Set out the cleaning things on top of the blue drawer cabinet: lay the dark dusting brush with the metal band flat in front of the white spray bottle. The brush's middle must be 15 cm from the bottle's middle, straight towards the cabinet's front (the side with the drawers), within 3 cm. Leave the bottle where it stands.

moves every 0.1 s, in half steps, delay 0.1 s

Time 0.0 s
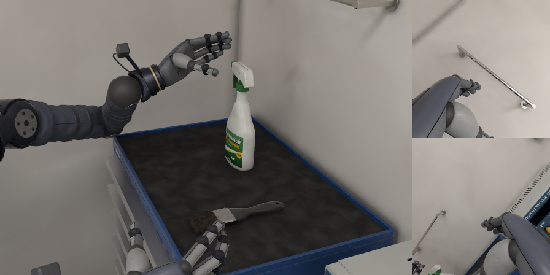C525 R492600384516488598598490482096t515488623i521606624m504606625r487607622l472604602e399662347 L509572505595488470478542412096t515512623i521394624m504394625r487393622l472396602e435635558

hold
Lm500502500
Li498500500m500519499r500511501l500502501
Li496500500m500544485r500542494l502524507
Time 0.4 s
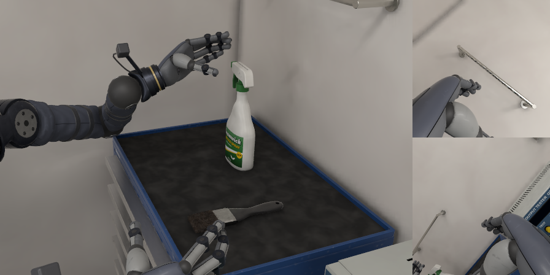C525 R492600384516488598598490482096t515488623i521606624m504606625r487607622l472604602e399662347 L509572505595488470478542412096t515512623i521394624m504396625r487394622l472396602e435635558

Li495500500m502554462r502563467l506554496
Lm502539457r503549448l507560468
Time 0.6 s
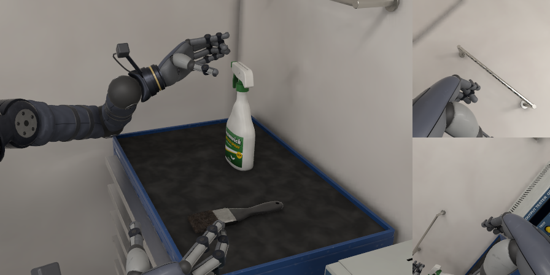C525 R492600384516488598598490482096t515488623i521606624m504606625r487607622l472604602e399662347 L509572505595488470478542412091t515512623i519395624m504418622r487412622l472404606e435635558

Li498500500m502516471r502521458l505536455
Ll501510466
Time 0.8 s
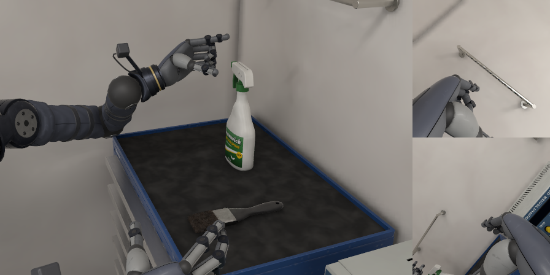C525 R492600384516488598598490482096t515488623i521606624m504606625r487607622l472604602e399662347 L509572505595488470478542412072t515512623i516396624m506455584r490460579l478460585e435635558

Lm500501494l500499485
Lt500499500i500501500m500500495r500499495
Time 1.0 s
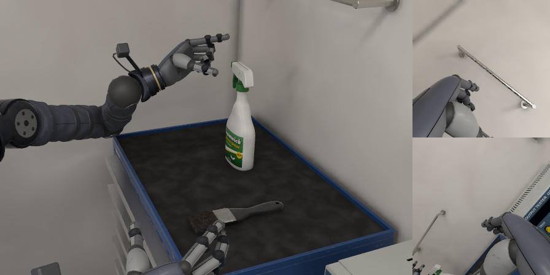C525 R492600384516488598598490482096t515488623i521606624m504606625r487607622l472604602e399662347 L509572505595488470478542412072t515512623i515395624m506456579r490461570l478462564e435635558

L502500496506502501500t500495501i500504501r500499496l501499497
L508502493514506503500t500493501i500505501
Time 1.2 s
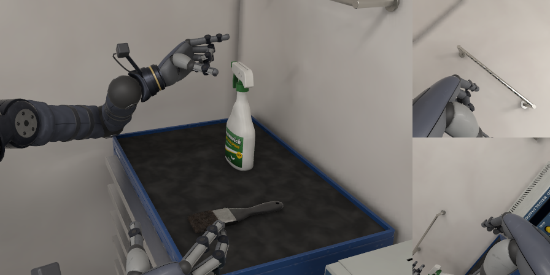C525 R492600384516488598598490482096t515488623i521606624m504606625r487607622l472604602e399662347 L509572505595488470477542412070t515511623i515396624m506456575r490460568l479461561e435635558

L515508485526510507500t500493502i500508502r500500499l500500499
L519514478538514509500t500498501i500503501
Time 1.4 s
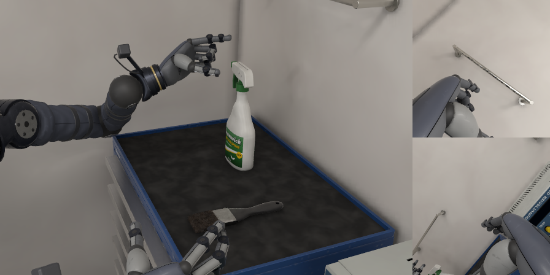C525 R492600384516488598598490482096t515488623i521606624m504606625r487607622l472604602e399662347 L510572504594492467474548416063t515506624i515400625m506456574r490460566l479461560e434636559

L519518474544518510500
L518524471548520512500
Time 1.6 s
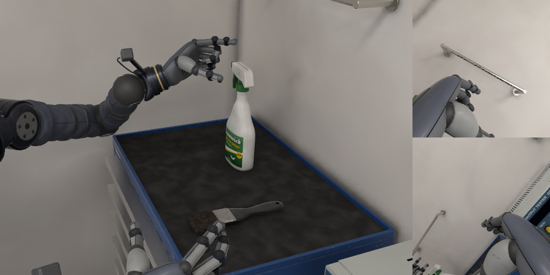C525 R492600384516488598598490482096t515488623i521606624m504606625r487607622l472604602e399662347 L512574501592501461468559426061t515505625i515402626m506456574r490460566l478461560e431635560

L517530468550520513500
L513534466551522511500
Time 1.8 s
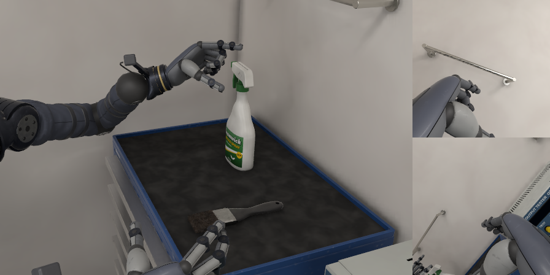C525 R492600384516488598598490482096t515488623i521606624m504606625r487607622l472604602e399662347 L514578497589513455460569440062t515505625i515401626m506456574r490460566l478461560e429635561

L509540466549522510500
L507546465548522512500
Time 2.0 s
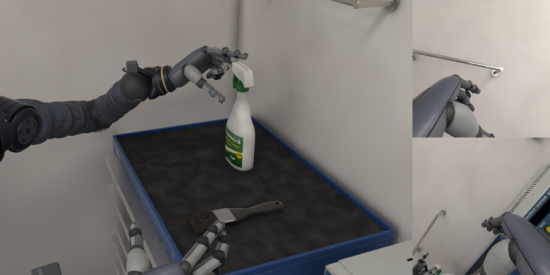C525 R492600384516488598598490482096t515488623i521606624m504606625r487607622l472604602e399662347 L515582494584525452453577457062t515505625i515401626m506456574r490460566l478461560e426633563

L505552464550522513500
L503556465550522513500
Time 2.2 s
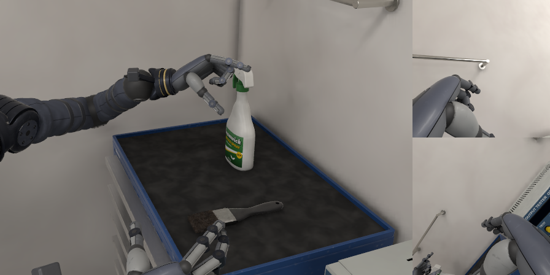C525 R492600384516488598598490482096t515488623i521606624m504606625r487607622l472604602e399662347 L516588490579537451446581476061t515505625i515401626m506456574r490460566l478461560e424631565

L499558463549524510500
L497562464549524510500
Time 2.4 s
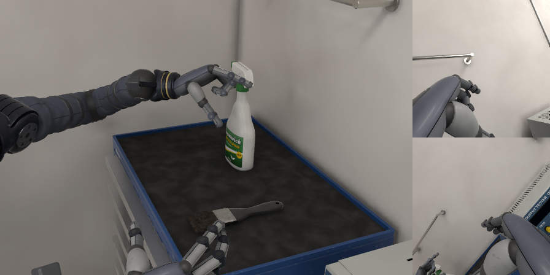C525 R492600384516488598598490482096t515488623i521606624m504606625r487607622l472604602e399662347 L516594486573550453441581495061t515505625i515401626m506456574r490460566l478461560e424627566

L496566466548524512500
L494570465548524512500
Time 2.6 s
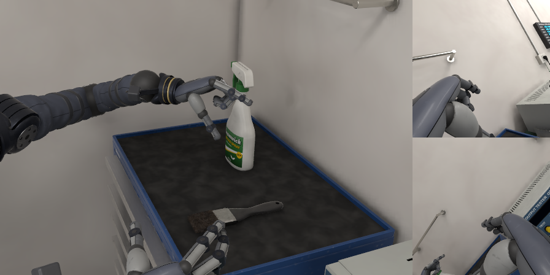C525 R492600384516488598598490482096t515488623i521606624m504606625r487607622l472604602e399662347 L515602482566561456439578515061t515505625i515401626m506456574r490460566l478461560e423624567

L494572465549524510500
L493572467549524510500
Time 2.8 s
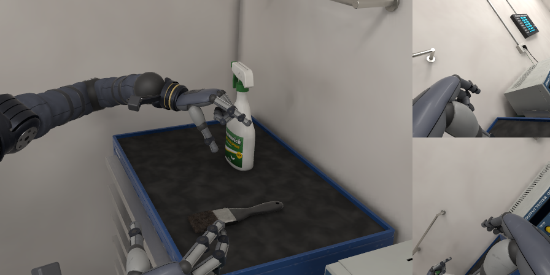C525 R492600384516488598598490482096t515488623i521606624m504606625r487607622l472604602e399662347 L514610479560571462438571533061t515505625i515401626m506456574r490460566l478461560e425619567

L494570469548526512500
L493570471548526512500
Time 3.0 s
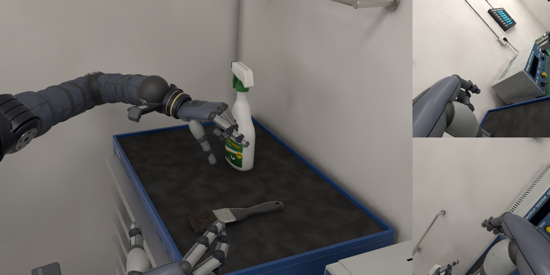C525 R492600384516488598598490482096t515488623i521606624m504606625r487607622l472604602e399662347 L513618476554579471439561551061t515505625i515401626m506456574r490460566l478461560e427615567

L494570474549526510500
L495568475547528509500
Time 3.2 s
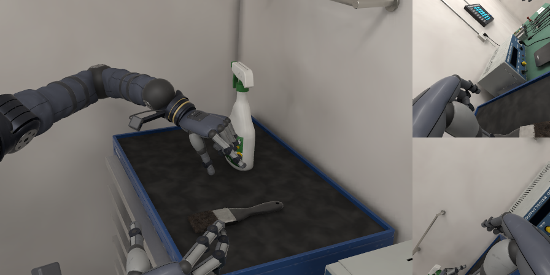C525 R492600384516488598598490482096t515488623i521606624m504606625r487607622l472604602e399662347 L512626473548586480442548566061t515505625i515401626m506456574r490460566l478461560e430609565

L498562478546528511500e547446468
L501556482544528510500e547446464
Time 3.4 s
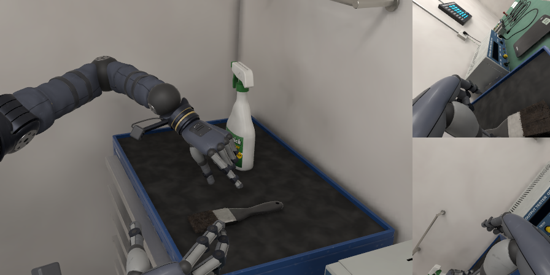C525 R492600384516488598598490482096t515488623i521606624m504606625r487607622l472604602e399662347 L512633471543590491449533579061t515505625i515401626m506456574r490460566l478461560e435603563

L503546486540524510500
L505534491533520506500
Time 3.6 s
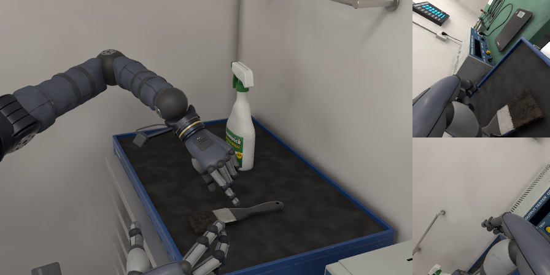C525 R492600384516488598598490482096t515488623i521606624m504606625r487607622l472604602e399662347 L512639470539592501456517588061t515505625i515401626m506456574r490460566l478461560e440597559

L503524495525516504500
L502514496517510502500
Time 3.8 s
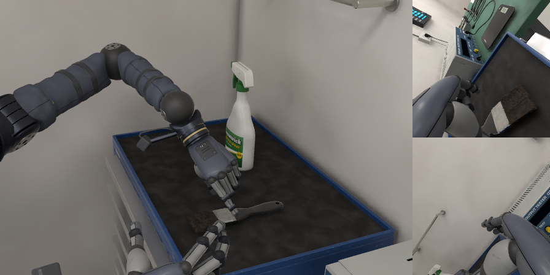C525 R492600384516488598598490482096t515488623i521606624m504606625r487607622l472604602e399662347 L512642469538592509462506592061t515505625i515401626m506456574r490460566l478461560e444592555

L501508498510506503500
hold
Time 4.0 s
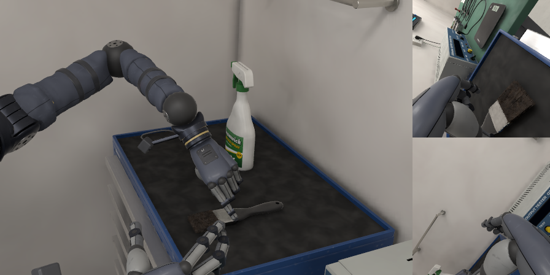C525 R492600384516488598598490482096t515488623i521606624m504606625r487607622l472604602e399662347 L513644469537592513465501594061t515505625i515401626m506456574r490460566l478461560e446589553

hold
Lt500501500
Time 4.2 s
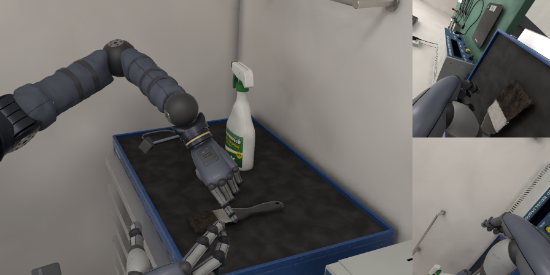C525 R492600384516488598598490482096t515488623i521606624m504606625r487607622l472604602e399662347 L513644469536592514466500594061t515505625i515401626m506456574r490460566l478461560e446589552

L499502502t500493500i500504500
L500506504500498500500t500491500
L499510506t500493499i500503499
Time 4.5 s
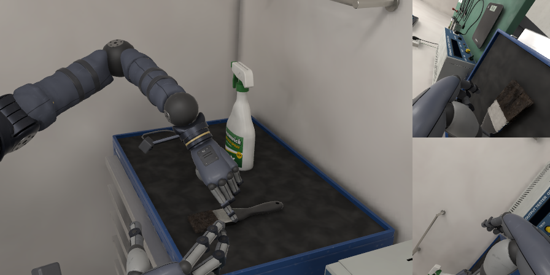C525 R492600384516488598598490482096t515488623i521606624m504606625r487607622l472604602e399662347 L513644469537592513465500594059t515504625i515403626m506456574r490460566l478461560e446589552

L501510507499498497500t500500499i500503500
L501510507499496497500t500501500i500501500
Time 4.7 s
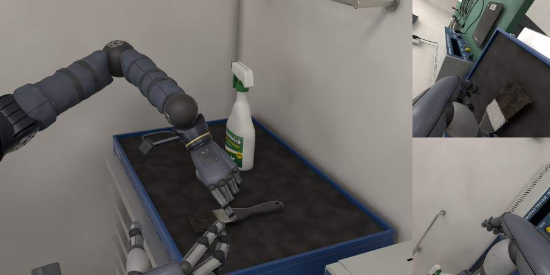C525 R492600384516488598598490482096t515488623i521606624m504606625r487607622l472604602e399662347 L513645470536592514465500594051t515497625i515406626m506456574r490460566l478461560e446589553

L499510506t500494501i500508501m500500499r500500499l501500499
L499510502t500497500i500502500m501500500r501500500l501500500
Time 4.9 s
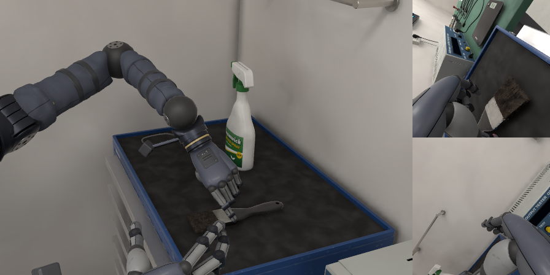C525 R492600384516488598598490482096t515488623i521606624m504606625r487607622l472604602e399662347 L513646470537592514463501593052t515498625i516407626m506456574r490460566l478461560e446590553

L500510500t500492500i500507500m500500498r500500499l500500499
L500510500t500486499i500513500m500500497r500500497l500500497
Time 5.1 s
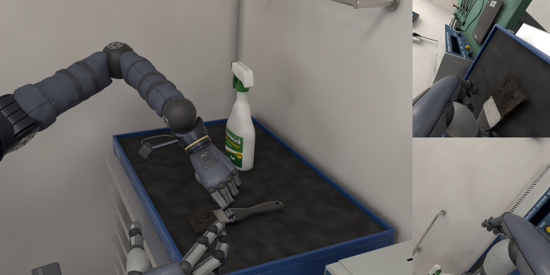C525 R492600384516488598598490482096t515488623i521606624m504606625r487607622l472604602e399662347 L513647471537592514463501593045t515494625i516411626m506456574r490460566l479461559e446591553

L500512500t499504499i499497499m500500501r500500501l500500501
L498512499m500500502
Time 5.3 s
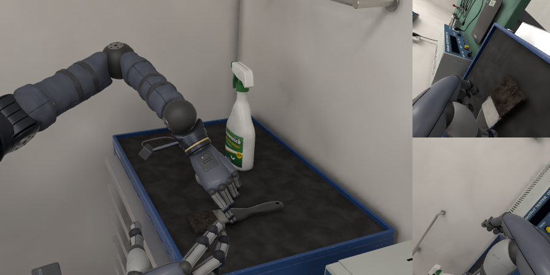C525 R492600384516488598598490482096t515488623i521606624m504606625r487607622l472604602e399662347 L513648471537592514463501593037t515489625i515417626m506456572r490460564l479461558e446591553

L498512499t500510500r500500502l500500502
L500512500i500497500
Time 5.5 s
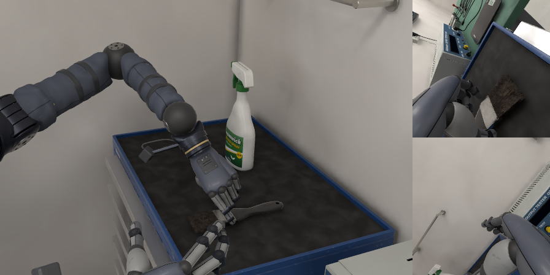C525 R492600384516488598598490482096t515488623i521606624m504606625r487607622l472604602e399662347 L513650471537592514463501593044t515493624i515412625m506456574r491460566l479461559e446591553

L500512500
L500510500
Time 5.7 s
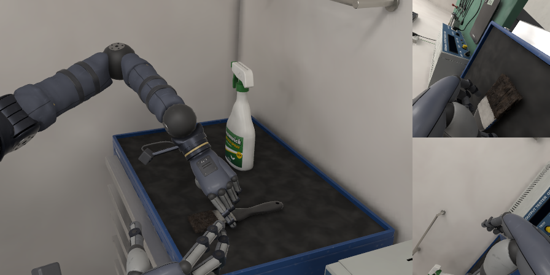C525 R492600384516488598598490482096t515488623i521606624m504606625r487607622l472604602e399662347 L513651471537592514463500593049t515497624i515409625m506456574r490460566l479461560e446591553

L500510500
L500512500
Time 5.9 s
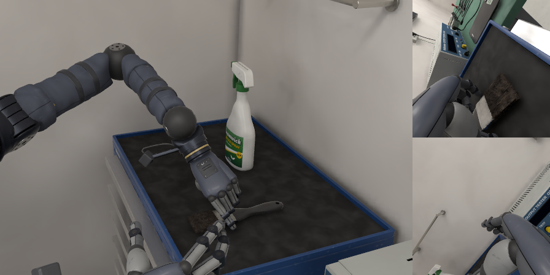C525 R492600384516488598598490482096t515488623i521606624m504606625r487607622l472604602e399662347 L513652471537592514463501593050t515497625i515409625m506456574r490460566l479461560e446591553

L499514502
L502500501
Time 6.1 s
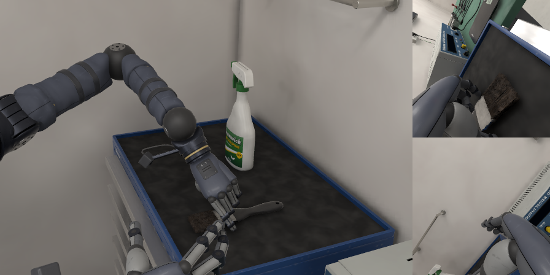C525 R492600384516488598598490482096t515488623i521606624m504606625r487607622l472604602e399662347 L513653470537592514463501593050t514498624i515409625m506456574r490460566l479461560e447591553

hold
hold
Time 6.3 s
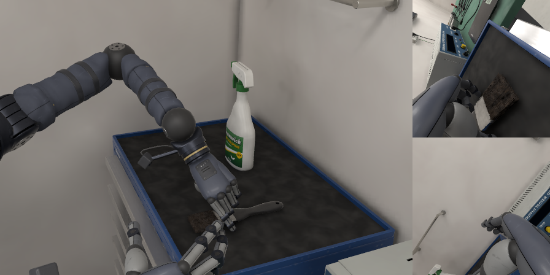C525 R492600384516488598598490482096t515488623i521606624m504606625r487607622l472604602e399662347 L512653470537592515463500593050t514498624i514409625m506456574r490460566l479461560e447591553

hold
hold
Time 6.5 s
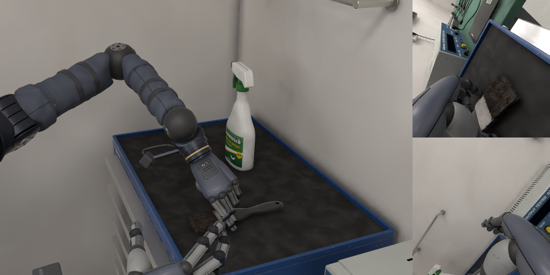C525 R492600384516488598598490482096t515488623i521606624m504606625r487607622l472604602e399662347 L513653471537592514463500593050t515498624i515409625m506456574r490460566l479461560e447591553

hold
L499500502t501496500i500504500
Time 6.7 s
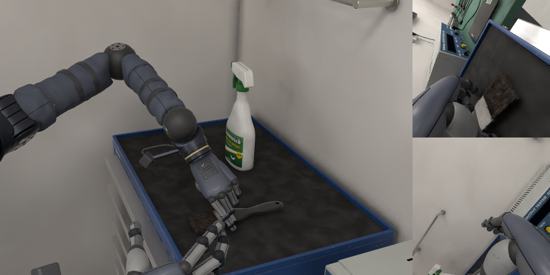C525 R492600384516488598598490482096t515488623i521606624m504606625r487607622l472604602e399662347 L513653471537592514463500593050t514497624i515409625m506456574r490460566l479461560e447591553

Lt500489500i500512500
Lt500489500i500512500
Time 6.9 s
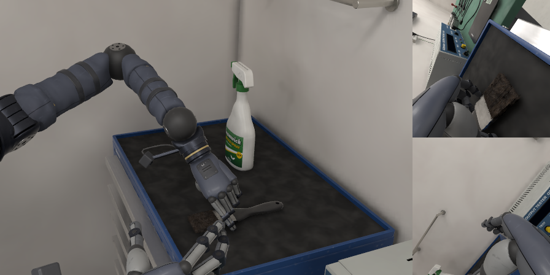C525 R492600384516488598598490482096t515488623i521606624m504606625r487607622l472604602e399662347 L513652471537592514463500593047t514496624i515412625m506456574r490460566l479461560e446591553

Lt501489500i500512500
Lt501490500i500505500
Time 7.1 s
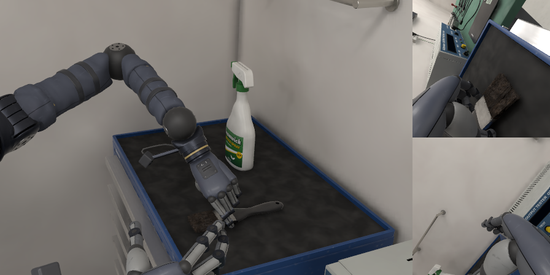C525 R492600384516488598598490482096t515488623i521606624m504606625r487607622l472604602e399662347 L513652471537592514463500593035t514488624i515420625m506456574r490460566l479461560e446591553

Lt501491500i500505500
Lt501498499i501506499
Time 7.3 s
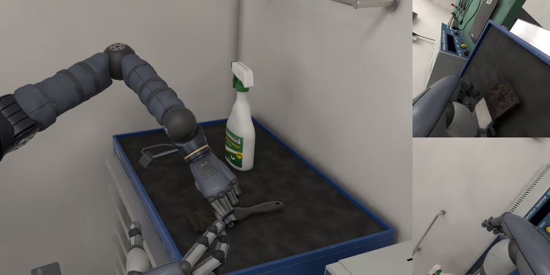C525 R492600384516488598598490482096t515488623i521606624m504606625r487607622l472604602e399662347 L513652471537592514463500593032t514486625i515423625m506456574r490460566l479461560e446591553

Lt502490498i502516497m500500497r500500497l501499498
Lt503480496i503524494
Lt503477496i503523495m500500497r500500497l501500497
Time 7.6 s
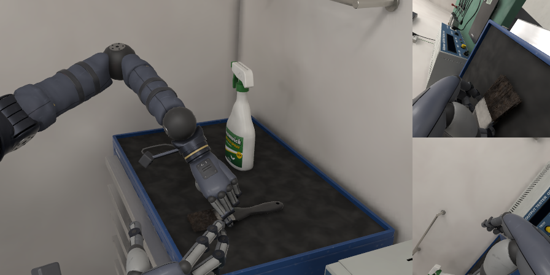C525 R492600384516488598598490482096t515488623i521606624m504606625r487607622l472604602e399662347 L513652471537592514463501593031t514486624i515424625m506456573r490460565l479461559e446591553

Lt503474495i503524494m500500497r500500497l500500498
Lm500500497l500500498
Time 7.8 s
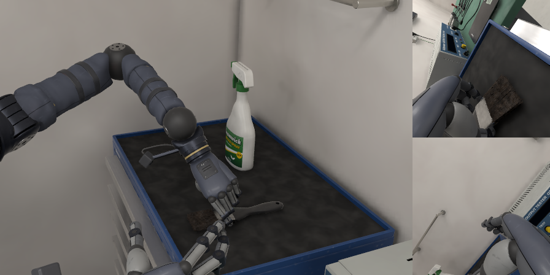C525 R492600384516488598598490482096t515488623i521606624m504606625r487607622l472604602e399662347 L513652471537592514463500593030t514486624i515426625m506456571r490460563l479460557e446591553

Lt502474495m500500497r500500497l500500498
Lm500500497r500500497l500499498
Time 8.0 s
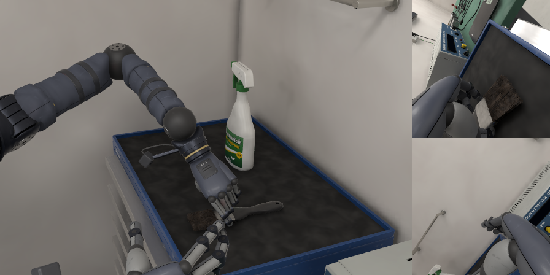C525 R492600384516488598598490482096t515488623i521606624m504606625r487607622l472604602e399662347 L513652471537592514463501593030t514486624i515426625m506456569r491460561l479460556e446591553

hold
L500498500m500500497r500499497l500499498
L495484502
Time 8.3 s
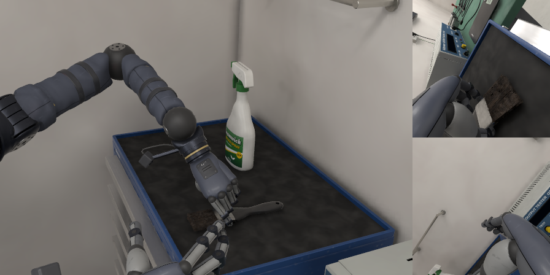C525 R492600384516488598598490482096t515488623i521606624m504606625r487607622l472604602e399662347 L513652471537592514463501593030t514486624i515426625m506456566r491460559l479460554e446591553

L486466504500498500500
L471450512500490500500m500499498r499499499l500499498
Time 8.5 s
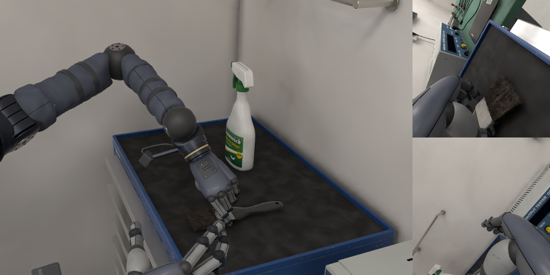C525 R492600384516488598598490482096t515488623i521606624m504606625r487607622l472604602e399662347 L512651471537592514463500593030t514486624i515426625m506456565r491459557l479459553e446591553

L458444523500478500500
L455450533500470500500
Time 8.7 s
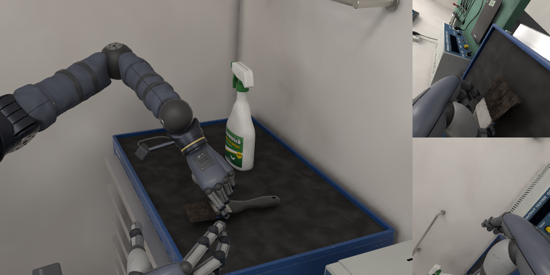C525 R492600384516488598598490482096t515488623i521606624m504606625r487607622l472604602e399662347 L510647472536592515460500592030t514486624i515426625m506456564r490459557l478459552e444592555

L456462540500464500500t503474495r500498499
L459476544500462500500
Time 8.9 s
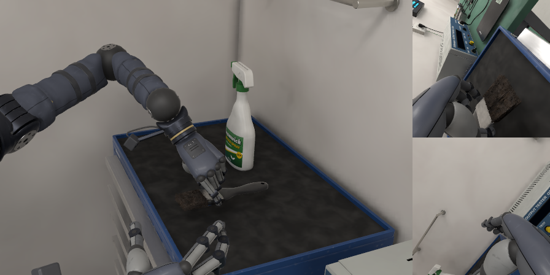C525 R492600384516488598598490482096t515488623i521606624m504606625r487607622l472604602e399662347 L505641476535592519451501587030t514486624i515426625m506455563r490459556l478458551e440594558

L462484545502460501500
L467490546502460501500
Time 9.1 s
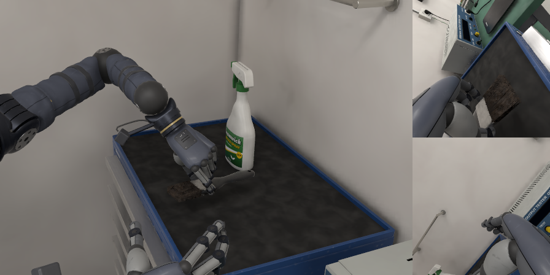C525 R492600384516488598598490482096t515488623i521606624m504606625r487607622l472604602e399662347 L500638480532592523439501579030t515486624i515426625m506455563r490457556l478458551e437597561

L470494547502460501500
L474500549502460501500
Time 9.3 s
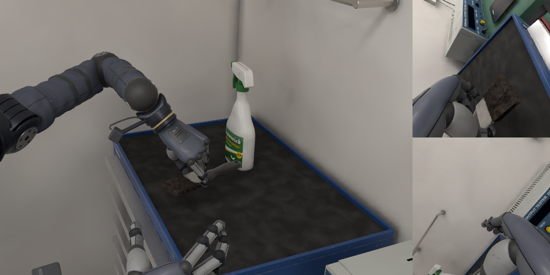C525 R492600384516488598598490482096t515488623i521606624m504606625r487607622l472604602e399662347 L496637485528592528428501570030t515486624i515426625m506455563r490457556l478458551e435600563

L475504550502460501500
L479508552502462501500
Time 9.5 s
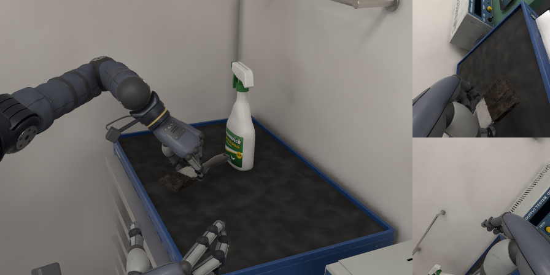C525 R492600384516488598598490482096t515488623i521606624m504606625r487607622l472604602e399662347 L493637491523592532419501559030t515486624i515426625m506455563r490457556l478458551e433604564

L481512556502462501500
L487518559500462500500
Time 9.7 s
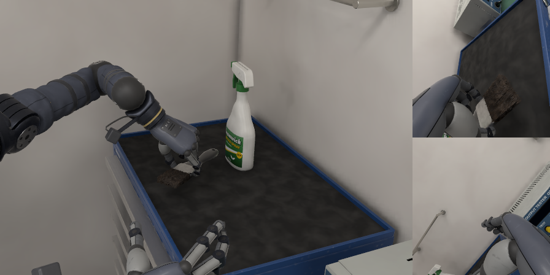C525 R492600384516488598598490482096t515488623i521606624m504606625r487607622l472604602e399662347 L491638496519592535411500546030t515486624i515426625m506455563r490457556l478458551e431608565

L490522561500462500500
L498528558502464501500e480530507
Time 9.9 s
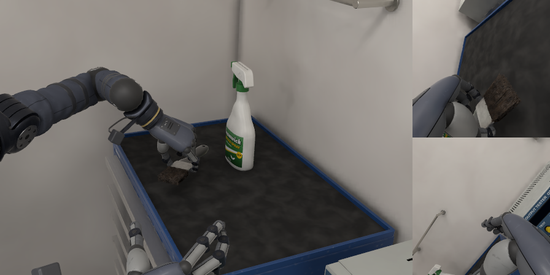C525 R492600384516488598598490482096t515488623i521606624m504606625r487607622l472604602e399662347 L489639503514592536406501534030t515486624i515426625m506455563r490457556l478458551e429613566

L504534552502470501500
L510534541502482501500
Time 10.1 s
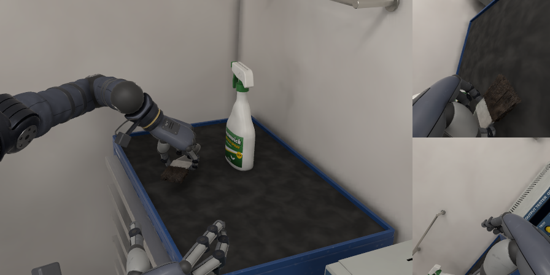C525 R492600384516488598598490482096t515488623i521606624m504606625r487607622l472604602e399662347 L488642509508592538402500521030t515486624i515426625m506455563r490457556l478458551e426617567

L511530531503492499500
L507518517
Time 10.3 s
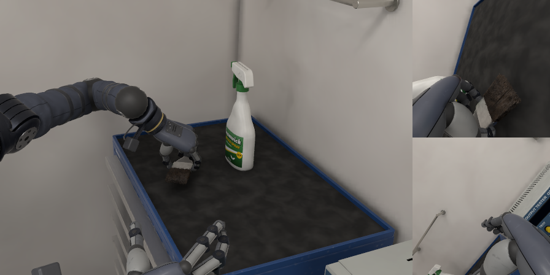C525 R492600384516488598598490482096t515488623i521606624m504606625r487607622l472604602e399662347 L489646514505592539401500513030t515486624i515426625m506455563r490457556l478458551e424620567

hold
L500498500500500500500
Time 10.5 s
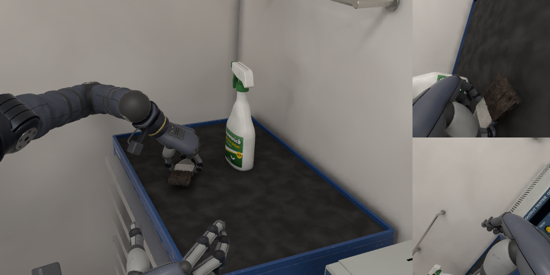C525 R492600384516488598598490482096t515488623i521606624m504606625r487607622l472604602e399662347 L490649516505592539401500512030t515486624i515426625m506455563r490457556l478458551e423622567

L499498497
L499500497t501474495
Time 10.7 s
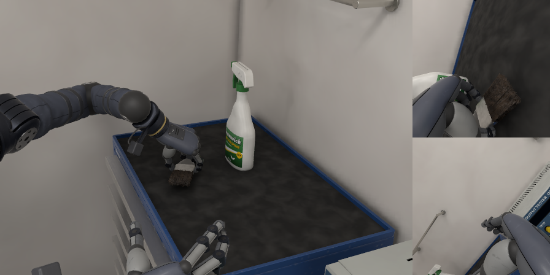C525 R492600384516488598598490482096t515488623i521606624m504606625r487607622l472604602e399662347 L490649516505592539401500512030t515486624i515426625m506455563r490457556l478458551e423622567

L499506497
L499510497
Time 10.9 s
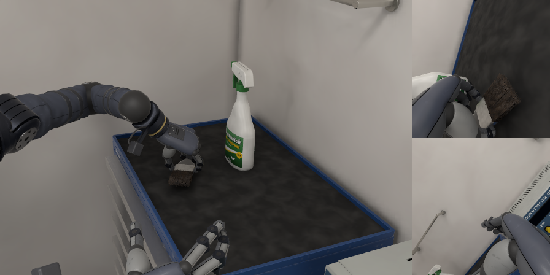C525 R492600384516488598598490482096t515488623i521606624m504606625r487607622l472604602e399662347 L490649516505592539401500512030t515486624i515426625m506455563r490457556l478458551e423622567

L498512499
L498512499
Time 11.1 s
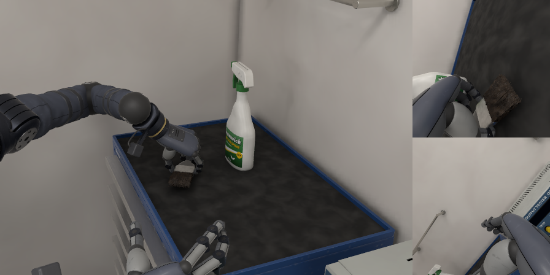C525 R492600384516488598598490482096t515488623i521606624m504606625r487607622l472604602e399662347 L490650516505592539401500512030t515485624i515426625m506455563r490457556l478458551e423622567

L500510500
L500508500
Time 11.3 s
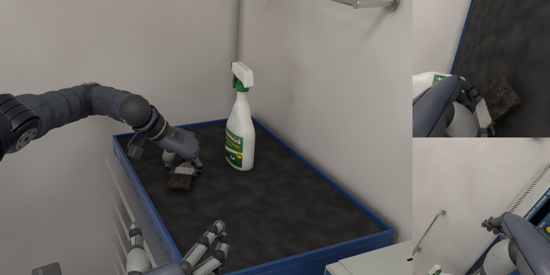C525 R492600384516488598598490482096t515488623i521606624m504606625r487607622l472604602e399662347 L490651516505592539401500512030t515485624i515426625m506455563r490457556l478458551e422623567

hold
hold
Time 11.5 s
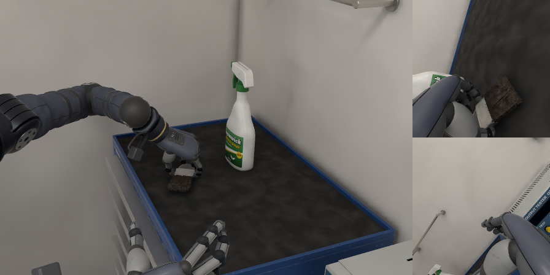C525 R492600384516488598598490482096t515488623i521606624m504606625r487607622l472604602e399662347 L490652516505592539401500512030t515485624i515426625m506455563r490457556l478458551e422623568

hold
L500500500t500487498i501512498
L500502500t501500500i500501500
Lt500502500i500499500
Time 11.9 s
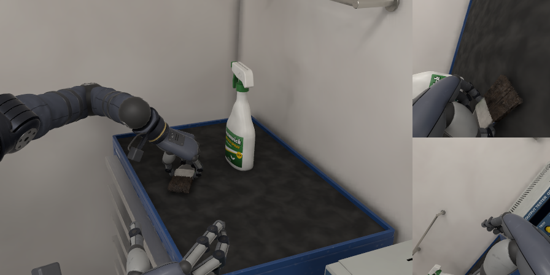C525 R492600384516488598598490482096t515488623i521606624m504606625r487607622l472604602e399662347 L490652516505592539401500512030t514486624i515425625m506455563r490457556l478458551e422623568

Lt500502500i500497500
L500496500t500503500i500496500
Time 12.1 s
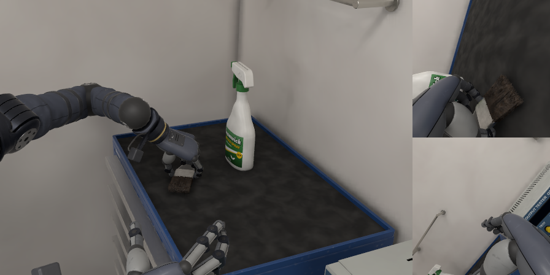C525 R492600384516488598598490482096t515488623i521606624m504606625r487607622l472604602e399662347 L490652516505592539401500512033t515488624i515424625m506455563r490457556l478458551e422623568

L500492500t500507500i500491500m500501503r500501502l500501501
L500478500t500513500i500484500m500501507r500503503l501503503
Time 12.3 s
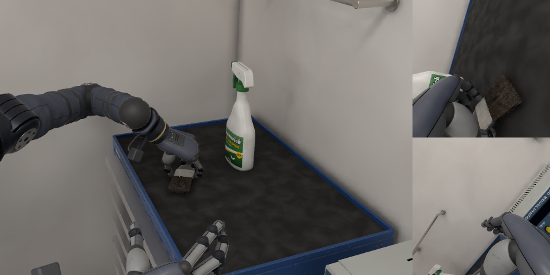C525 R492600384516488598598490482096t515488623i521606624m504606625r487607622l472604602e399662347 L490652516505592539401500512035t514489624i515422625m506455563r490457556l478458551e422623568

L499462497t500510500m500502507r500501505l500501504
L500440491m500500506r500501504l500501503
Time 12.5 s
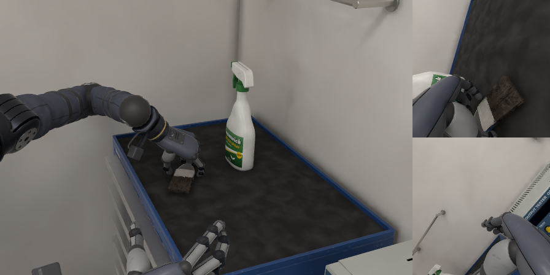C525 R492600384516488598598490482096t515488623i521606624m504606625r487607622l472604602e399662347 L490650516505592539401500512045t514495624i515414625m506456566r490458558l478460552e422623567

L501424485t501501500m500500505l500499504
L502422476r500500502l501501504
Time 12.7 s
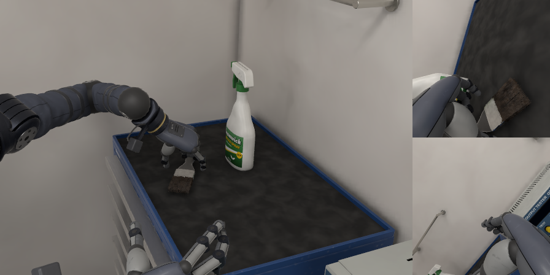C525 R492600384516488598598490482096t515488623i521606624m504606625r487607622l472604602e399662347 L490644515505592539401500512054t514501624i515407625m506457570r490459561l478460555e425620567

L503426465r500500502l501501504
L501436455r500500502
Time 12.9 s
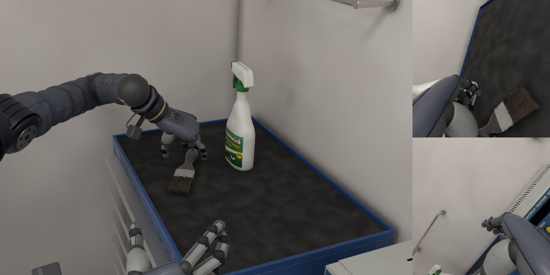C525 R492600384516488598598490482096t515488623i521606624m504606625r487607622l472604602e399662347 L490636513505592539401500512054t515501624i515406625m506457573r490459562l478460557e428613566

L502448449r500500502
L503464452r500500502
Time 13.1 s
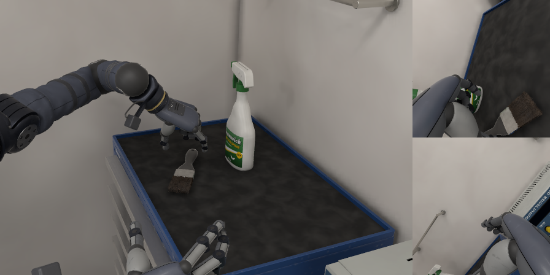C525 R492600384516488598598490482096t515488623i521606624m504606625r487607622l472604602e399662347 L490629508505592540401500512054t515501624i515406625m506457574r490459563l479461559e432603564

L503478461r500500502e522444476
L501490478e515476485
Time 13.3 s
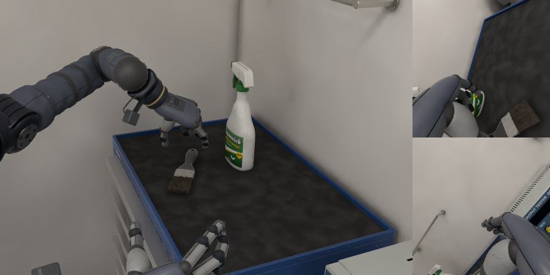C525 R492600384516488598598490482096t515488623i521606624m504606625r487607622l472604602e399662347 L491625503505592540401500512054t515501624i515406625m506457574r490459565l479461560e435594561

hold
hold
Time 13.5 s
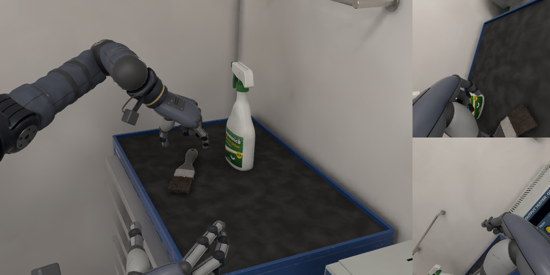C525 R492600384516488598598490482096t515488623i521606624m504606625r487607622l472604602e399662347 L491623500505592540401500512054t515501624i515406625m506457574r490459566l479461560e437590559

hold
hold
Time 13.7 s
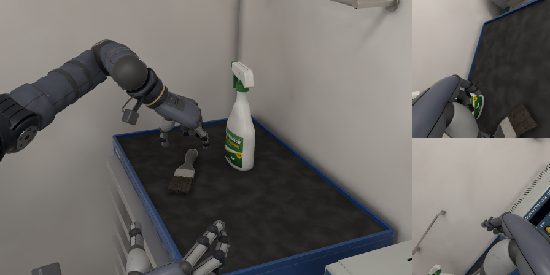C525 R492600384516488598598490482096t515488623i521606624m504606625r487607622l472604602e399662347 L491623500505592539401500512054t515501624i515406625m506457574r490459566l479461560e437591559

hold
hold
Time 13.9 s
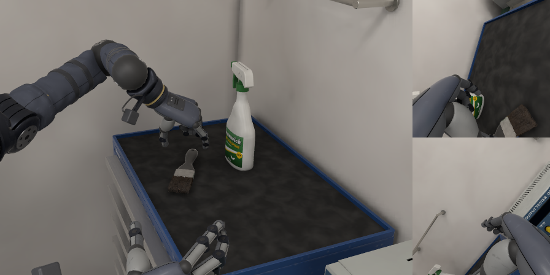C525 R492600384516488598598490482096t515488623i521606624m504606625r487607622l472604602e399662347 L491623500505592539401500512054t515501624i515406625m506457574r490459566l479461560e437591559

hold
hold
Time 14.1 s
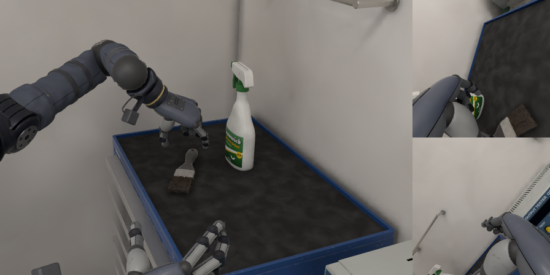C525 R492600384516488598598490482096t515488623i521606624m504606625r487607622l472604602e399662347 L491623500505592539401500512054t515501624i515406625m506457574r490459566l479461560e437591559

hold
hold
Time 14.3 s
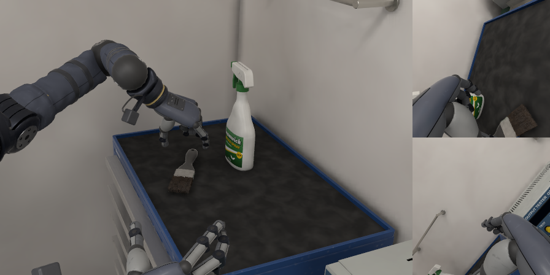C525 R492600384516488598598490482096t515488623i521606624m504606625r487607622l472604602e399662347 L491623500505592539401500512054t515501624i515406625m506457574r490459566l479461560e437591559

hold
hold
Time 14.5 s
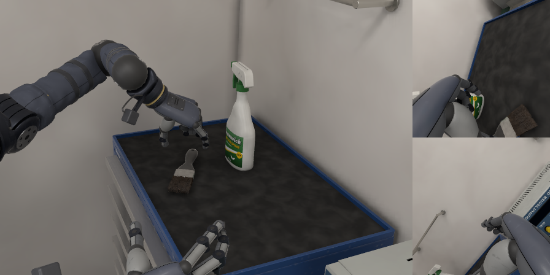C525 R492600384516488598598490482096t515488623i521606624m504606625r487607622l472604602e399662347 L491623500505592539401500512054t515501624i515406625m506457574r490459566l479461560e437591559

done
